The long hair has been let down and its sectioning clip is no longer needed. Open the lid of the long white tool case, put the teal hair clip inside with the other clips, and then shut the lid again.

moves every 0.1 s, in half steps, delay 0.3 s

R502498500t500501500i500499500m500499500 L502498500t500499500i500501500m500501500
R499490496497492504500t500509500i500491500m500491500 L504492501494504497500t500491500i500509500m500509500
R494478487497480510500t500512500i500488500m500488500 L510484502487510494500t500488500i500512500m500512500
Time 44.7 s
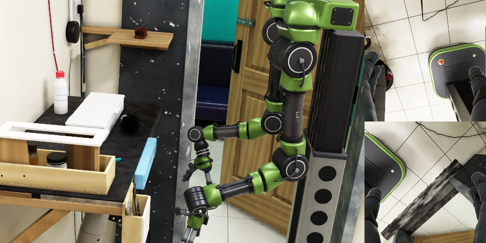C521 R536763747486599500429490570126t500425646i512574647m488574647e610676740 L526763636488599504537501593126t500575645i512426647m488426647e605676634

R489464478493466517500t500511499i500489499m500489499 L514470504477516492500t500489500i500511500m500511500
R486450470490454523500t500510499i500490499m500490499 L517456505469520489500t500489500i500511500m500511500
R481436463490442529500t500511500i500489500m500489500 L519436505457522489500t500489500i500511500m500511500
R478424456489432535500t500512500i500488500m500488500 L522416503447520490500t500489500i500511500m500511500
R477414452488424539500t500512500i500488500m500488500 L519396505440514497500t500489500i500511500m500511500
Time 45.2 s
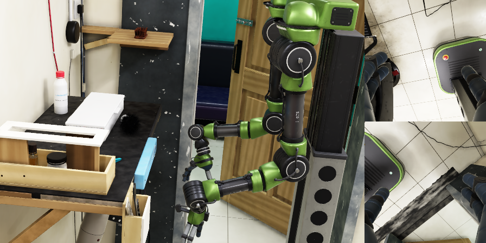C521 R534759745480598495422487561105t500438646i512560647m488560647e611676740 L528760636491600495543508590106t500562646i512439647m488439647e606676634

R477408450490422541500t500512500i500488500m500488500 L515378506439504505500t500489500i500511500m500511500
R480404448491420543500t500512500i500488500m500488500 L511370508441494515500t500489500i500511500m500511500
R481404451493420543500t500512500i500488500m500488500 L507366507448484524500t500489500i500512500m500512500
R481400451495422546500t500505500i500496500m500496500 L503366507456476534500t500499500i500501500m500501500
R483398453497422546500t500516497i500488498m500488498 L501366504466470539500t500490498i500508499m500508499
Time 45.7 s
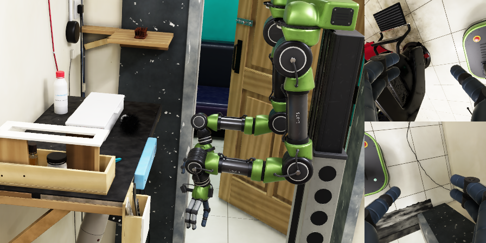C521 R529744736464590474407469521073t500454645i512544647m488544647e617675739 L531742637493592461553537576075t500547646i512455647m488455647e610675628

R483394453499422546500t500504500i500497500m500497500 L496366501473464546500t500495500i500505500m500505500
R483390455501422547500t500514497i500488498m500488498 L492366497478460551500i500505500m500505500
R483386455503422547500t500495501i500502501m500502501 L486368488483456556500t500488498i500509499m500509499
R483382455505422549500 L479372481489454557500t500499500i500501500m500501500
R485378455507424550500 L474376470493452558500t500502500
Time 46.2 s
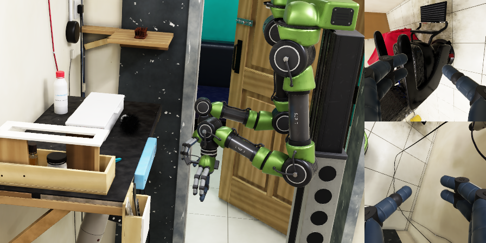C521 R524719723460574446430437466042t500471645i512530646m488530646e620675740 L531709637482569430522572566050t500534645i512467647m488467647e611674622

R487376455507424550500 L471378463497450558500
R489376456509424550500 L468382455499448559500i500498500
R490378458512426552500 L465388450501448557500m500499500
R490380460514428553500 L458392443504448555500
R487384464518430555500 L449396438506448554500
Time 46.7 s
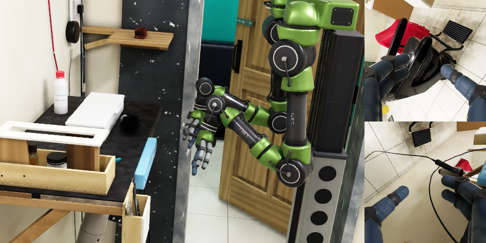C521 R521693713472564428486424437047t500467645i512531647m488531647e615676742 L526682631482557420467573560046t500532645i512469647m488469647e607675622

R479388466522432556500 L433406437511452550500
R470394469525434559500 L414422440515460545500
R456400469529440561500 L395440448521472536500
R439408473533446564500 L379458455526484526500
R413416475539454565500 L372470464530496519500
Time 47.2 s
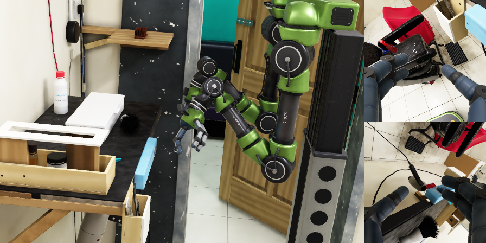C521 R518670706485565426544437436048t500467645i512532647m488532647e601676742 L517661620491556418425551543048t500533645i512468647m488468647e595676631

R388426477547462564500 L369482470530506513500
R368440480553470563500 L370488474531512509500
R357454484558480559500 L374494477532514505500
R358470486563486554500 L382500478532516503500
R368482488566490546500 L392504479530518501500
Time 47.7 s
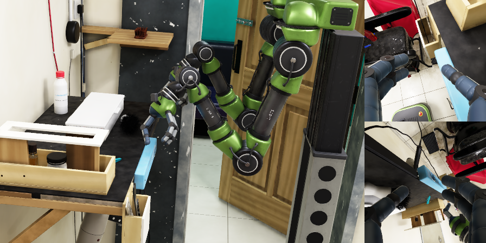C521 R499649700478578441588490454048t500467645i512532647m488532647e580674737 L488652611488571430412526541048t500533645i512468647m488468647e569673635

R388492489565494538500 L404508481531518499500
R408500490560494533500 L416510483531518499500
R431506489553494526500 L427514485529516496500
R449508490547494521500 L437516486529514496500
R463508492540496516500 L447516490525512496500
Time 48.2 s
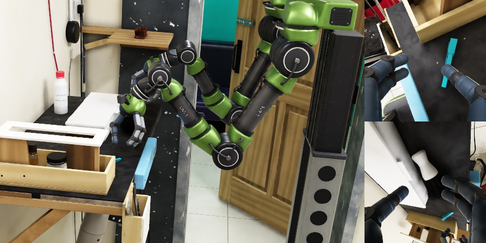C521 R471644698455585473588536470048t500467645i512532647m488532647e565668728 L465653607482583448417516553048t500533645i512468647m488468647e550666630

R473508492532496513500 L457514491523510497500
R483506495523498510500 L472512496516508498500
R492502499
hold
hold
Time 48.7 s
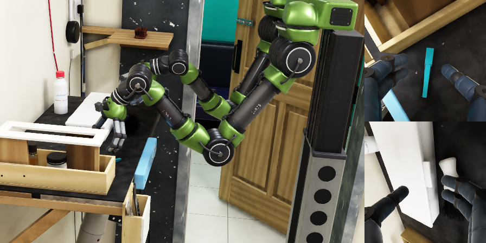C521 R458646696443582502582557491048t500467645i512532647m488532647e564666723 L450657604481593469423506563048t500533645i512468647m488468647e540660623

hold
R504500503500500500500
hold
hold
R506498503 L504496503
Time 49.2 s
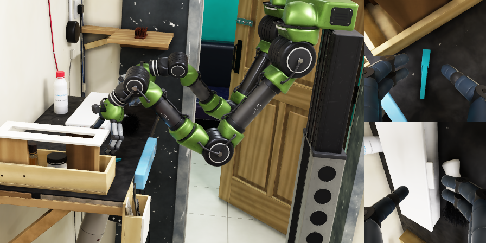C521 R458646696441581505581559493048t500467645i512532647m488532647e564666722 L449658604481594471424504565048t500533645i512468647m488468647e539659621

hold
hold
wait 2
R493512503499500496500 L504514503t500495500i500505500m500505500
R483524505499500492500 L504530503
R475536506500500490500 L504544501t500495500i500505500m500505500
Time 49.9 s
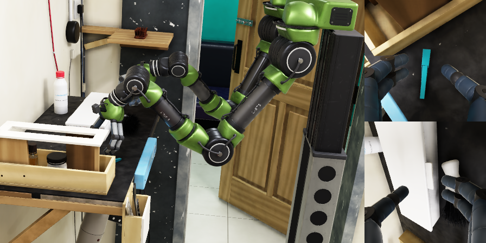C521 R458646696441581505581559493048t500467645i512532647m488532647e564666722 L450657604481594471424504565048t500533645i512468647m488468647e539659621

R471542508500498490500 L504546501500502500500t500495500i500505500m500505500
R471544506 L504540501t500497499i500503499m500503499
R473540506 L506536503t500488497i500509498m500510498
R475530504 L506528503t500497499i500503499m500503499
R475520504 L504520501t500491498i500507499m500507499
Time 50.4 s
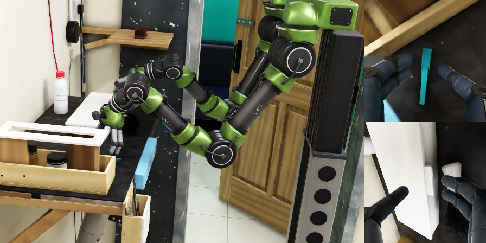C521 R454652696446584505584554493048t500467645i512532647m488532647e562666723 L450664604481594471424504565036t500527645i512474647m488474647e543661622

R477510505 L504512501t500505502i500497501m500497501
R479502503
R488486502
R493468503500500502500 Lm500496501
R495446503499500506500
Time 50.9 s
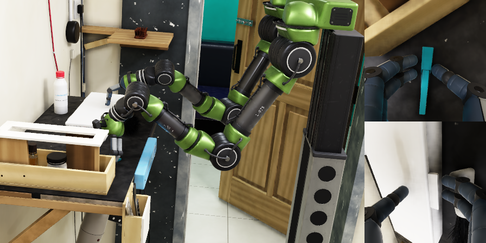C521 R448658697447585504585553494048t500467645i512532647m488532647e560665724 L450670604480594472424504565021t500518644i512480645m488481645e546663622

R491428503501500508500 Lm500495501
R481412503500500510500 Lm500495502
R469400505500500510500
R452396507500500510500 Lm500496502
R438398507500500510500
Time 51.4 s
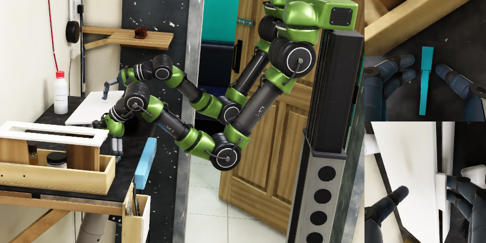C521 R445651697445583504583555494049t500467645i512532647m488532647e556662722 L450670604480594472424504565030t500524645i512476646m488478646e546663623

R424410507501500506500 Lm500496501
R416424507500500502500
R412442509500500498500 Lm500496501
R416458509 L502500500
R424472509500500498500
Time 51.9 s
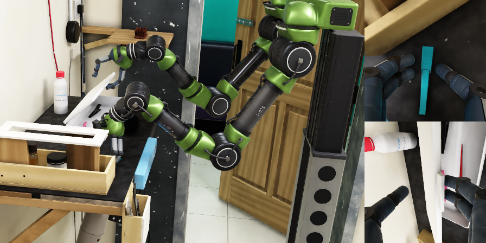C521 R435632698440580504579560494049t500467645i512532647m488532647e543652719 L450670604481594472424504565031t500524645i512476646m488477647e546663623

R432480508 Lm500496501
R443488505
R455492505498500500500
R473496504
hold
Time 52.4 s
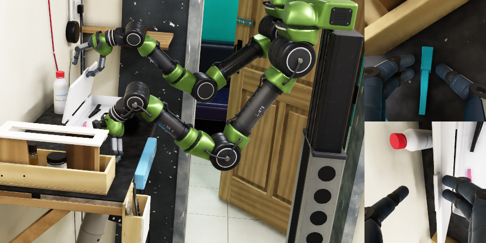C521 R415621700441581505581559494049t500467645i512532647m488532647e529637718 L450670604481594472424504565031t500524645i512476646m488476647e546663623

hold
hold
hold
hold
R502498502
hold
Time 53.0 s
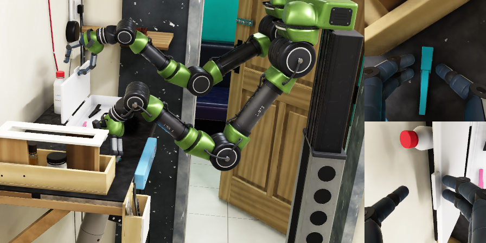C521 R409620700441581504581559494049t500467645i512532647m488532647e526632718 L450670604481594472424504565031t500524645i512476646m488476647e546663623

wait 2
Lt500496500i500503500m500502501
Lt500495500i500504500m500504500
Lt500495500m500505500
R504498501 Lt500495500i500504501m500506500
Lt500495500i500504501
Lt500495500i500505500m500506500
Lt500495500i500506500m500506500
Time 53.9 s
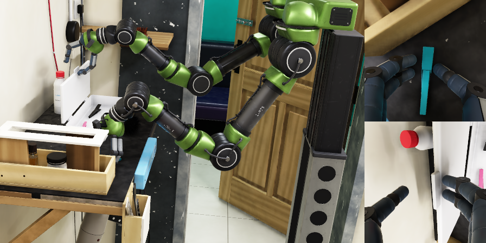C521 R409620700441581504581559494049t500467645i512532647m488532647e526632718 L450670604481594471424504565025t500520645i512479646m488477647e546663622

Lt500495500i500506500m500506500
Lt500500499i500501500m500506500
Lt500501499m500507499
Lt500501500m500507499
Lm500507499
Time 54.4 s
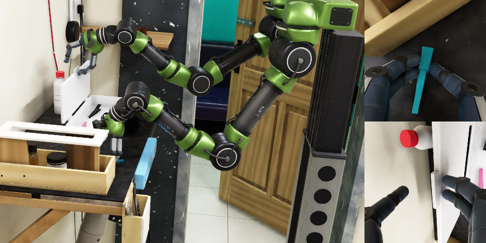C521 R409620700441581504581559494049t500467645i512532647m488532647e526632718 L450670604481594471424504565012t500513646i512485647m488483647e546663622

Lt500498499i500503499m500502499
Lt500493497i500507498m500504498
Lt500489495i500510496m500507497
Lt500489495m500509497
R505498505 L501498504
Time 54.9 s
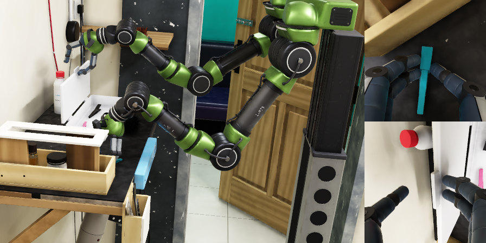C521 R409620700441581504581559494049t500467645i512532647m488532647e526632718 L450670604481594471424504565012t500515646i512485647m488488647e546663622

R525494508 L503482509499500504500t500490496
R549492513 L502462512498500510500i500509497
R573490523500502502500 L501434520498500516500t500494498i500507498m500506498
R594490537502504502500 L501414531497500520500
R603498556502508502500 L500400555499498522500
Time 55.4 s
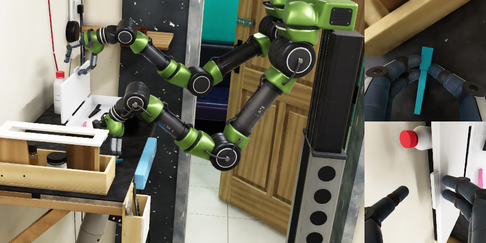C521 R409620700441581504581559494049t500467645i512532647m488532647e526633718 L450670604481594472424504565009t500513644i512486647m488488646e546663623

R606506575501512504500 L496398578499498522500
R601516592501516504500 L492414606501498520500
R596522602501518506500 L488436630502498514500
R588522602501518506500 L486466644505498509500
R582522598501518506500 L485482651507498505500
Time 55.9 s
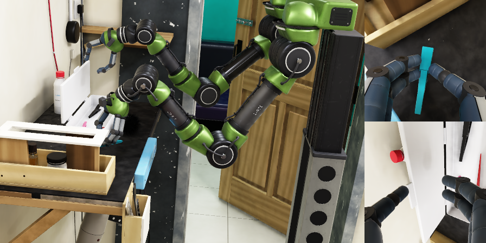C521 R426619707440580506579560492048t500467645i512532647m488532647e535646722 L449654611469590470424495565010t500513645i512486647m488488647e543662626

R574518586501516504500 L485494651508498503500
R567518577501514504500 L485496651508498501500
R559514566501512504500 L485498651508498501500
R550512556501510504500 L485498651
R542510545502510502500 L485502651506500501500
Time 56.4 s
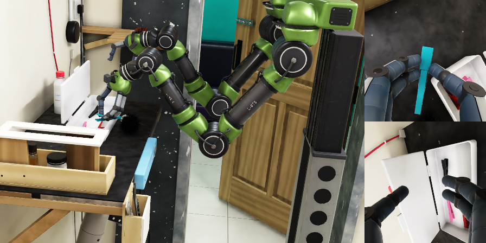C521 R447624729437576515574565482048t500467645i512532647m488532647e549659730 L445644642462588472424487563010t500513645i512486647m488488647e539659639

R533508535502508502500 L483504649505498497500
R521504521 L480510643503498492500t500493497i500507497
L480512632500498488500t500493498
L480516618498498486500t500492497i500508497
L480518606496498483500t500491496m500508497
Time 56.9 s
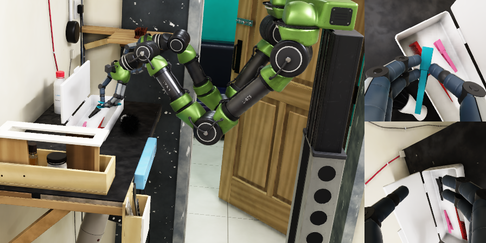C521 R457626741436574520571567477048t500467645i512532647m488532647e557665734 L442644675463590476423485561010t500513645i512486647m488488647e536654654

L480520590495498481500t500490496i500509497
L484518577495498481500
L487516561496500485500
L491514547496500487500
L496508528
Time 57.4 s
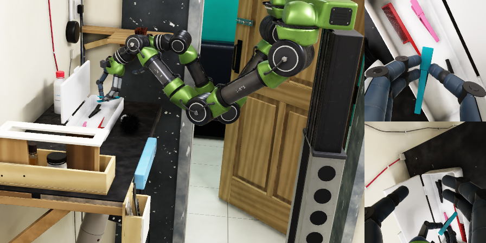C521 R458627743436574521570567476048t500467645i512532647m488532647e558665735 L437648701474593473420495560009t500513644i512486647m488488647e530642669

L500502512
Lt500494498i500507498m500506498
hold
hold
Li500507497
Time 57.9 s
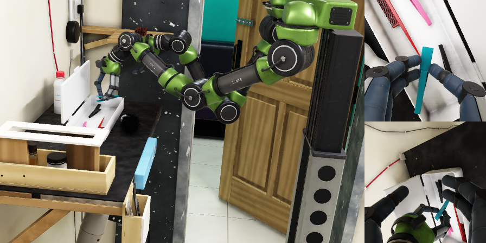C521 R458627743436574521570567476048t500467645i512532647m488532647e558665735 L434651711483594470420505559009t500513644i512486647m488488647e526632675

hold
R503498496 L501498494
hold
hold
hold
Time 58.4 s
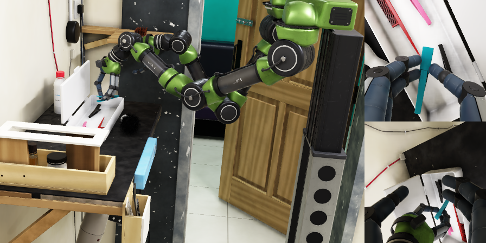C521 R458627743436574521570567476048t500467645i512532647m488532647e558665735 L435651711483594470420504560010t500514645i512487647m488488647e526632675

hold
R502498498
L502502498
L502520502
L499540504
L499556508
L497560508
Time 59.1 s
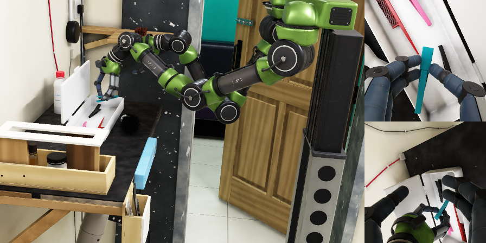C521 R458627742436574521570567476048t500467645i512532647m488532647e558665735 L434651711483594470420504560010t500514645i512487647m488488647e526632675

L497558508
L497550506
L499540504
L502530502
hold
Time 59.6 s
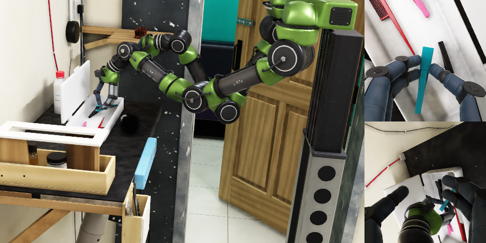C521 R458627742436574521570567476048t500467645i512532647m488532647e558665735 L433662712483594470420505559010t500514645i512487647m488488647e527635674

L502506500
hold
hold
hold
Rt500505500i500495500m500495500 Lt500496499i500503499m500503499
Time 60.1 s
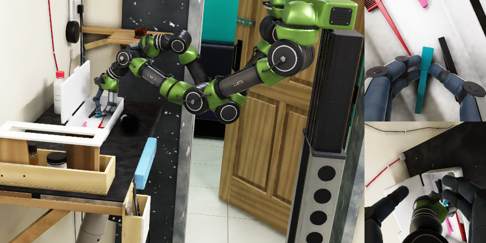C521 R458627742436574521570567476048t500467645i512532647m488532647e558665735 L433669713483594470420504560010t500514645i512487647m488488647e528636674

Lt500499500i500501500m500501500
Rt500505500i500495500m500495500 Lt500501500i500499500m500498500
Rt500505500i500495500m500495500 Lt500503500i500497500m500497500
Rt500505500i500495500m500495500 Lt500504500i500496500m500496500
Rt500503499i500497499m500497499 Lt500508500i500493500m500492500
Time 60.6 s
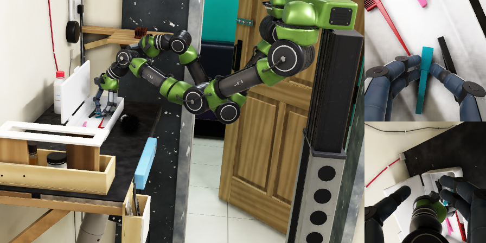C521 R458627742436574521570567476041t500471645i512528647m488528647e558665735 L433669713483594470420504560011t500515645i512486647m488487647e528635674

Rt500511497i500491498m500491498 Lt500506500
Rt500503499i500497499m500497499 Lt500504500m500495500
Rt500507498i500494498m500494498
Rt500495502i500503501m500503501
L504488499
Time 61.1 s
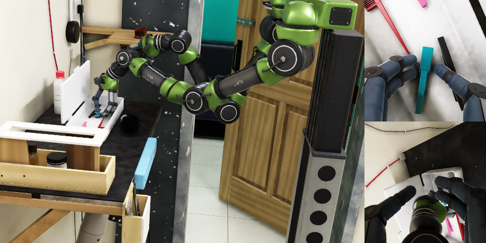C521 R458627742436574521570567476023t500480644i512520646m488520646e558665735 L433669713483594470420504560026t500522645i512479647m488479647e528635674

Rt500495502 L505470497
L505446497
L507426497
L509408493500498500500
L515394482500496502500
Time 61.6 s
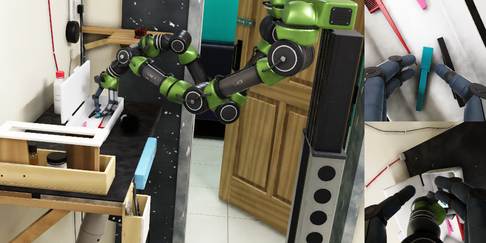C521 R458627742436574521570567476028t500477645i512522646m488522646e558665735 L433666713482594470420504560028t500523645i512478647m488478647e528635674

L522394461499494504500
L535408432499490508500
L544432408498486512500
R503498496 L551456390500484514500
R496496489500498498500 L554472383500482514500
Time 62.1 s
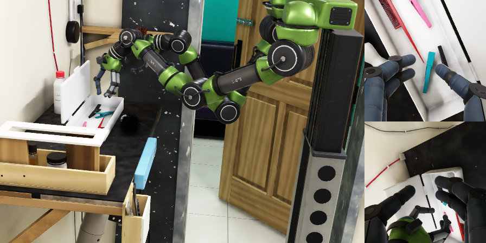C521 R458627743436574521570567476029t500477645i512522646m488522646e558665735 L435646710481593470418503558028t500523645i512478647m488478647e526632675

R486492476501496496500 L555480381498482514500
R472488457499494494500 L555484379498482514500
R461484439499492494500 L555484381498482514500
R449480423497488491500 L552486383498482514500
R439476412498486490500 L551486388496482514500
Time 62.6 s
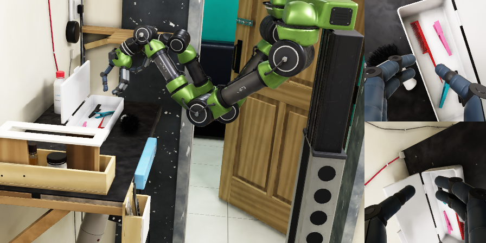C521 R456626740437575520572566478029t500477645i512522646m488522646e557665734 L446637686475591467412493548028t500523645i512478647m488478647e531644667

R432474403498484488500 L549486394496482514500
R429472398498484486500 L545486406498484512500
R429472398496482485500 L539488417498486510500
R429470398496482487500 L533490430498488510500
R425474406496484487500 L529492442497490508500
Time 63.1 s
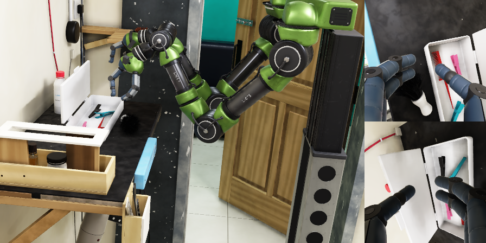C521 R443622723442580513579560484029t500477645i512522646m488522646e545656727 L456634662469588463408484537028t500523645i512478647m488478647e538655656

R421478419498486490500 L523492453497492506500
R418488443497490491500 L517494468499494504500
R416498469497494495500 L511496483
R425512491497496495500
R441526503499498494500
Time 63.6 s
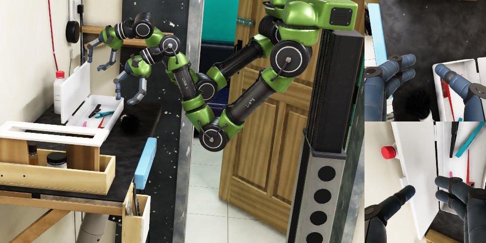C521 R428617703449586506585551491029t500477645i512522646m488522646e531639718 L462632649467586460407478530028t500523645i512478647m488478647e542659650

R463536506499500494500
R483540505499500494500
R495532503499500496500
hold
hold
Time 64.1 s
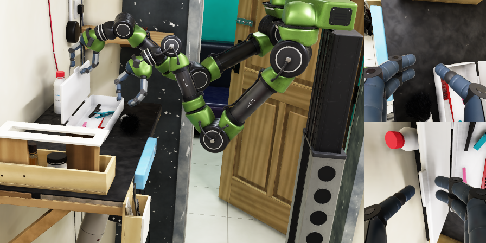C521 R412622699455589504589546493029t500477645i512522646m488522646e523628717 L462632647467585460407477529028t500523645i512478647m488478647e543660649

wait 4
R504498503 L504498503
hold
hold
hold
R518496501500500502500t500496500i500504500m500504500
R535496499499500506500
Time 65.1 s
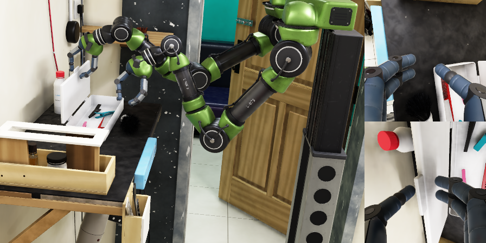C521 R412625700456590504589544493029t500477645i512522646m488522646e523628718 L463632647467585460407477529028t500523645i512478647m488478647e543660649

R555498496500500510500
R571502497502500512500
R583510497502500514500
R592522496502500516500
R592538494502500516500
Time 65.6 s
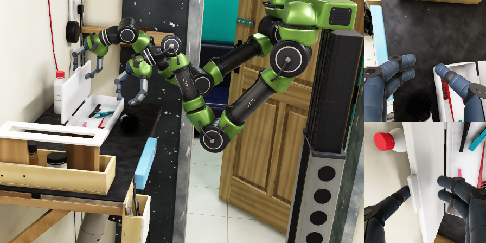C521 R416625699453588503588547493036t500473646i512526646m488526646e526633718 L463632647467585460407477529028t500523645i512478647m488478647e543660649

R590552495502500516500
R578564496
R565572496
R551572498500500498500
R541572498501500494500
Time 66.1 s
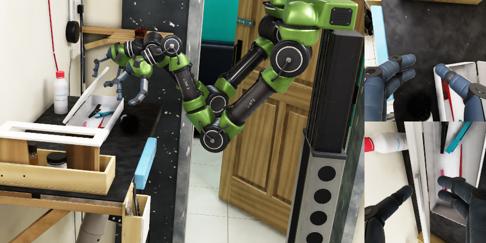C521 R436632698442581504581558494036t500473645i512526646m488526646e542651719 L463632647467585460407477529028t500523645i512478647m488478647e543660649

R529566498499500494500
R520560499499500494500
R514552498
R510544500
R508534499500500498500
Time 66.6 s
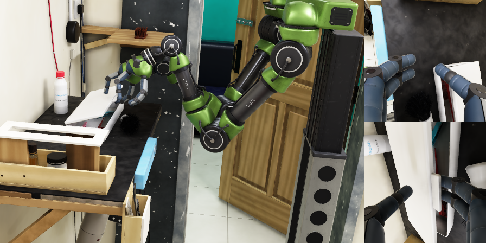C521 R446647697443582504582557494037t500473645i512526646m488526646e556662722 L463632647467585460407477529028t500523645i512478647m488478647e543660649

R506524501500500498500
R504518501
R504512501
R502508500
R502504500
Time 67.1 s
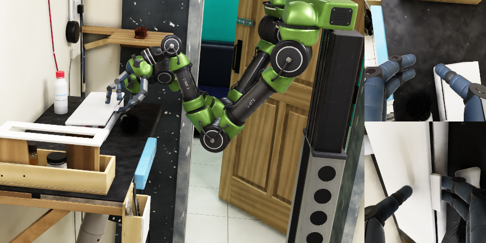C521 R447656697445583504583555494037t500473645i512526646m488526646e560665723 L463632647467585460407477529028t500523645i512478647m488478647e543660649

R502504500500500498500
R504504501
R502504500
R504504501
R506502501
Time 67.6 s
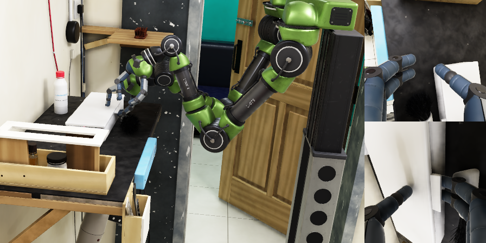C521 R447658697446584504584555494037t500473645i512526646m488526646e561665724 L463632647467585460407477529028t500523645i512478647m488478647e543660649

R512500500
R520496499
R527492498
R531484499
R531478499
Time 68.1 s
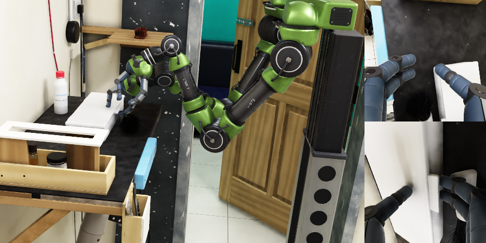C521 R448659697446584504584554494037t500473645i512526646m488526646e561665724 L463632647467585460407477529028t500523645i512478647m488478647e543660649

R522480499
hold
hold
hold
R516476502t500496500i500504500m500504500 L510496498t500504500i500496500m500496500
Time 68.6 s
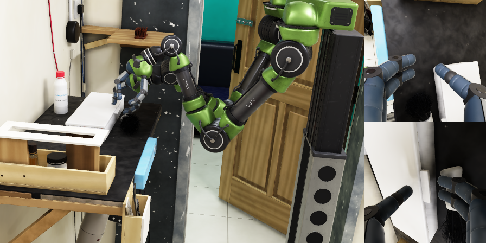C521 R453656697446584504584554494037t500473645i512526646m488526646e564666724 L463632647467585460407477529028t500523645i512478647m488478647e543660649

R532452503t500487500i500513500m500513500 L521494493t500512500i500488500m500488500
R556430503499502504500t500480500i500520500m500520500 L534494487t500520500i500480500m500480500
R572422505499502506500t500481500i500520500m500520500 L543492484t500524500i500476500m500476500
R586426507501504508500 L547490483
R590436510502504510500 L547490483i500490499
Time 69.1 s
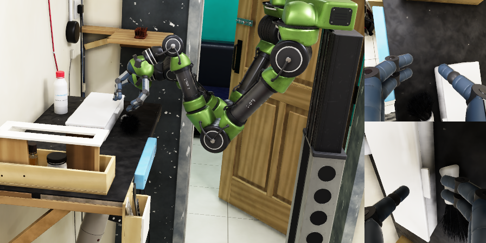C521 R456651697446584504584555494052t500464646i512534647m488534647e564666723 L464631647467585460407477529043t500531646i512471647m488471647e543660649

R585452511502504512500 L543492484
R575462511500504512500t500499500 L537494485
R561470509500502510500 L530494488
R549478508501502506500 L526496492
R532486505501502504500
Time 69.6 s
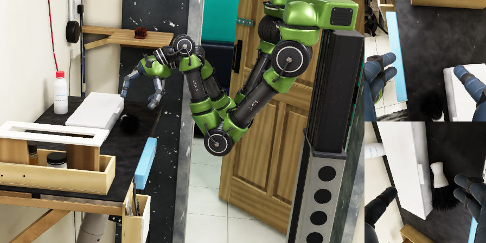C521 R473637698439579506579561492084t500449646i512550647m488550647e569668723 L474630643467585460407477529084t500551646i512450647m488450647e546662648

hold
L504498501
hold
hold
hold
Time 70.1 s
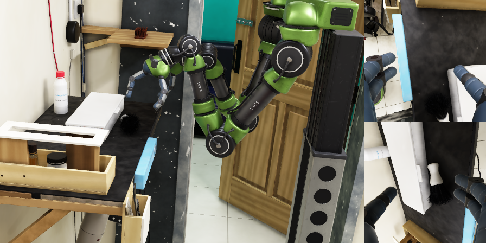C521 R481633700436576507576565491084t500449646i512550647m488550647e574670723 L477629641467585460407477529085t500552645i512449647m488450647e547663647

hold
hold
hold
hold
hold
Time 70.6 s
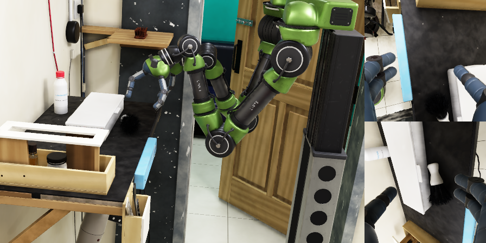C521 R481633700436576507576564491084t500449646i512550647m488550647e574670723 L477629641467585460407477529085t500552645i512449647m488450647e547663647

hold
hold
hold
hold
hold
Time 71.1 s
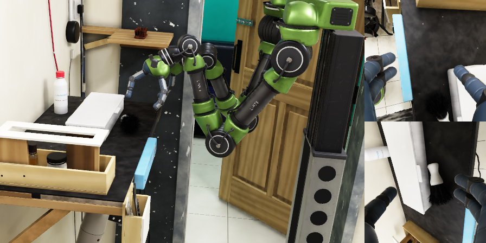C521 R481633700436576507576564491084t500449646i512550647m488550647e574670723 L477629641467585460407477529085t500552645i512449647m488450647e547663647

done
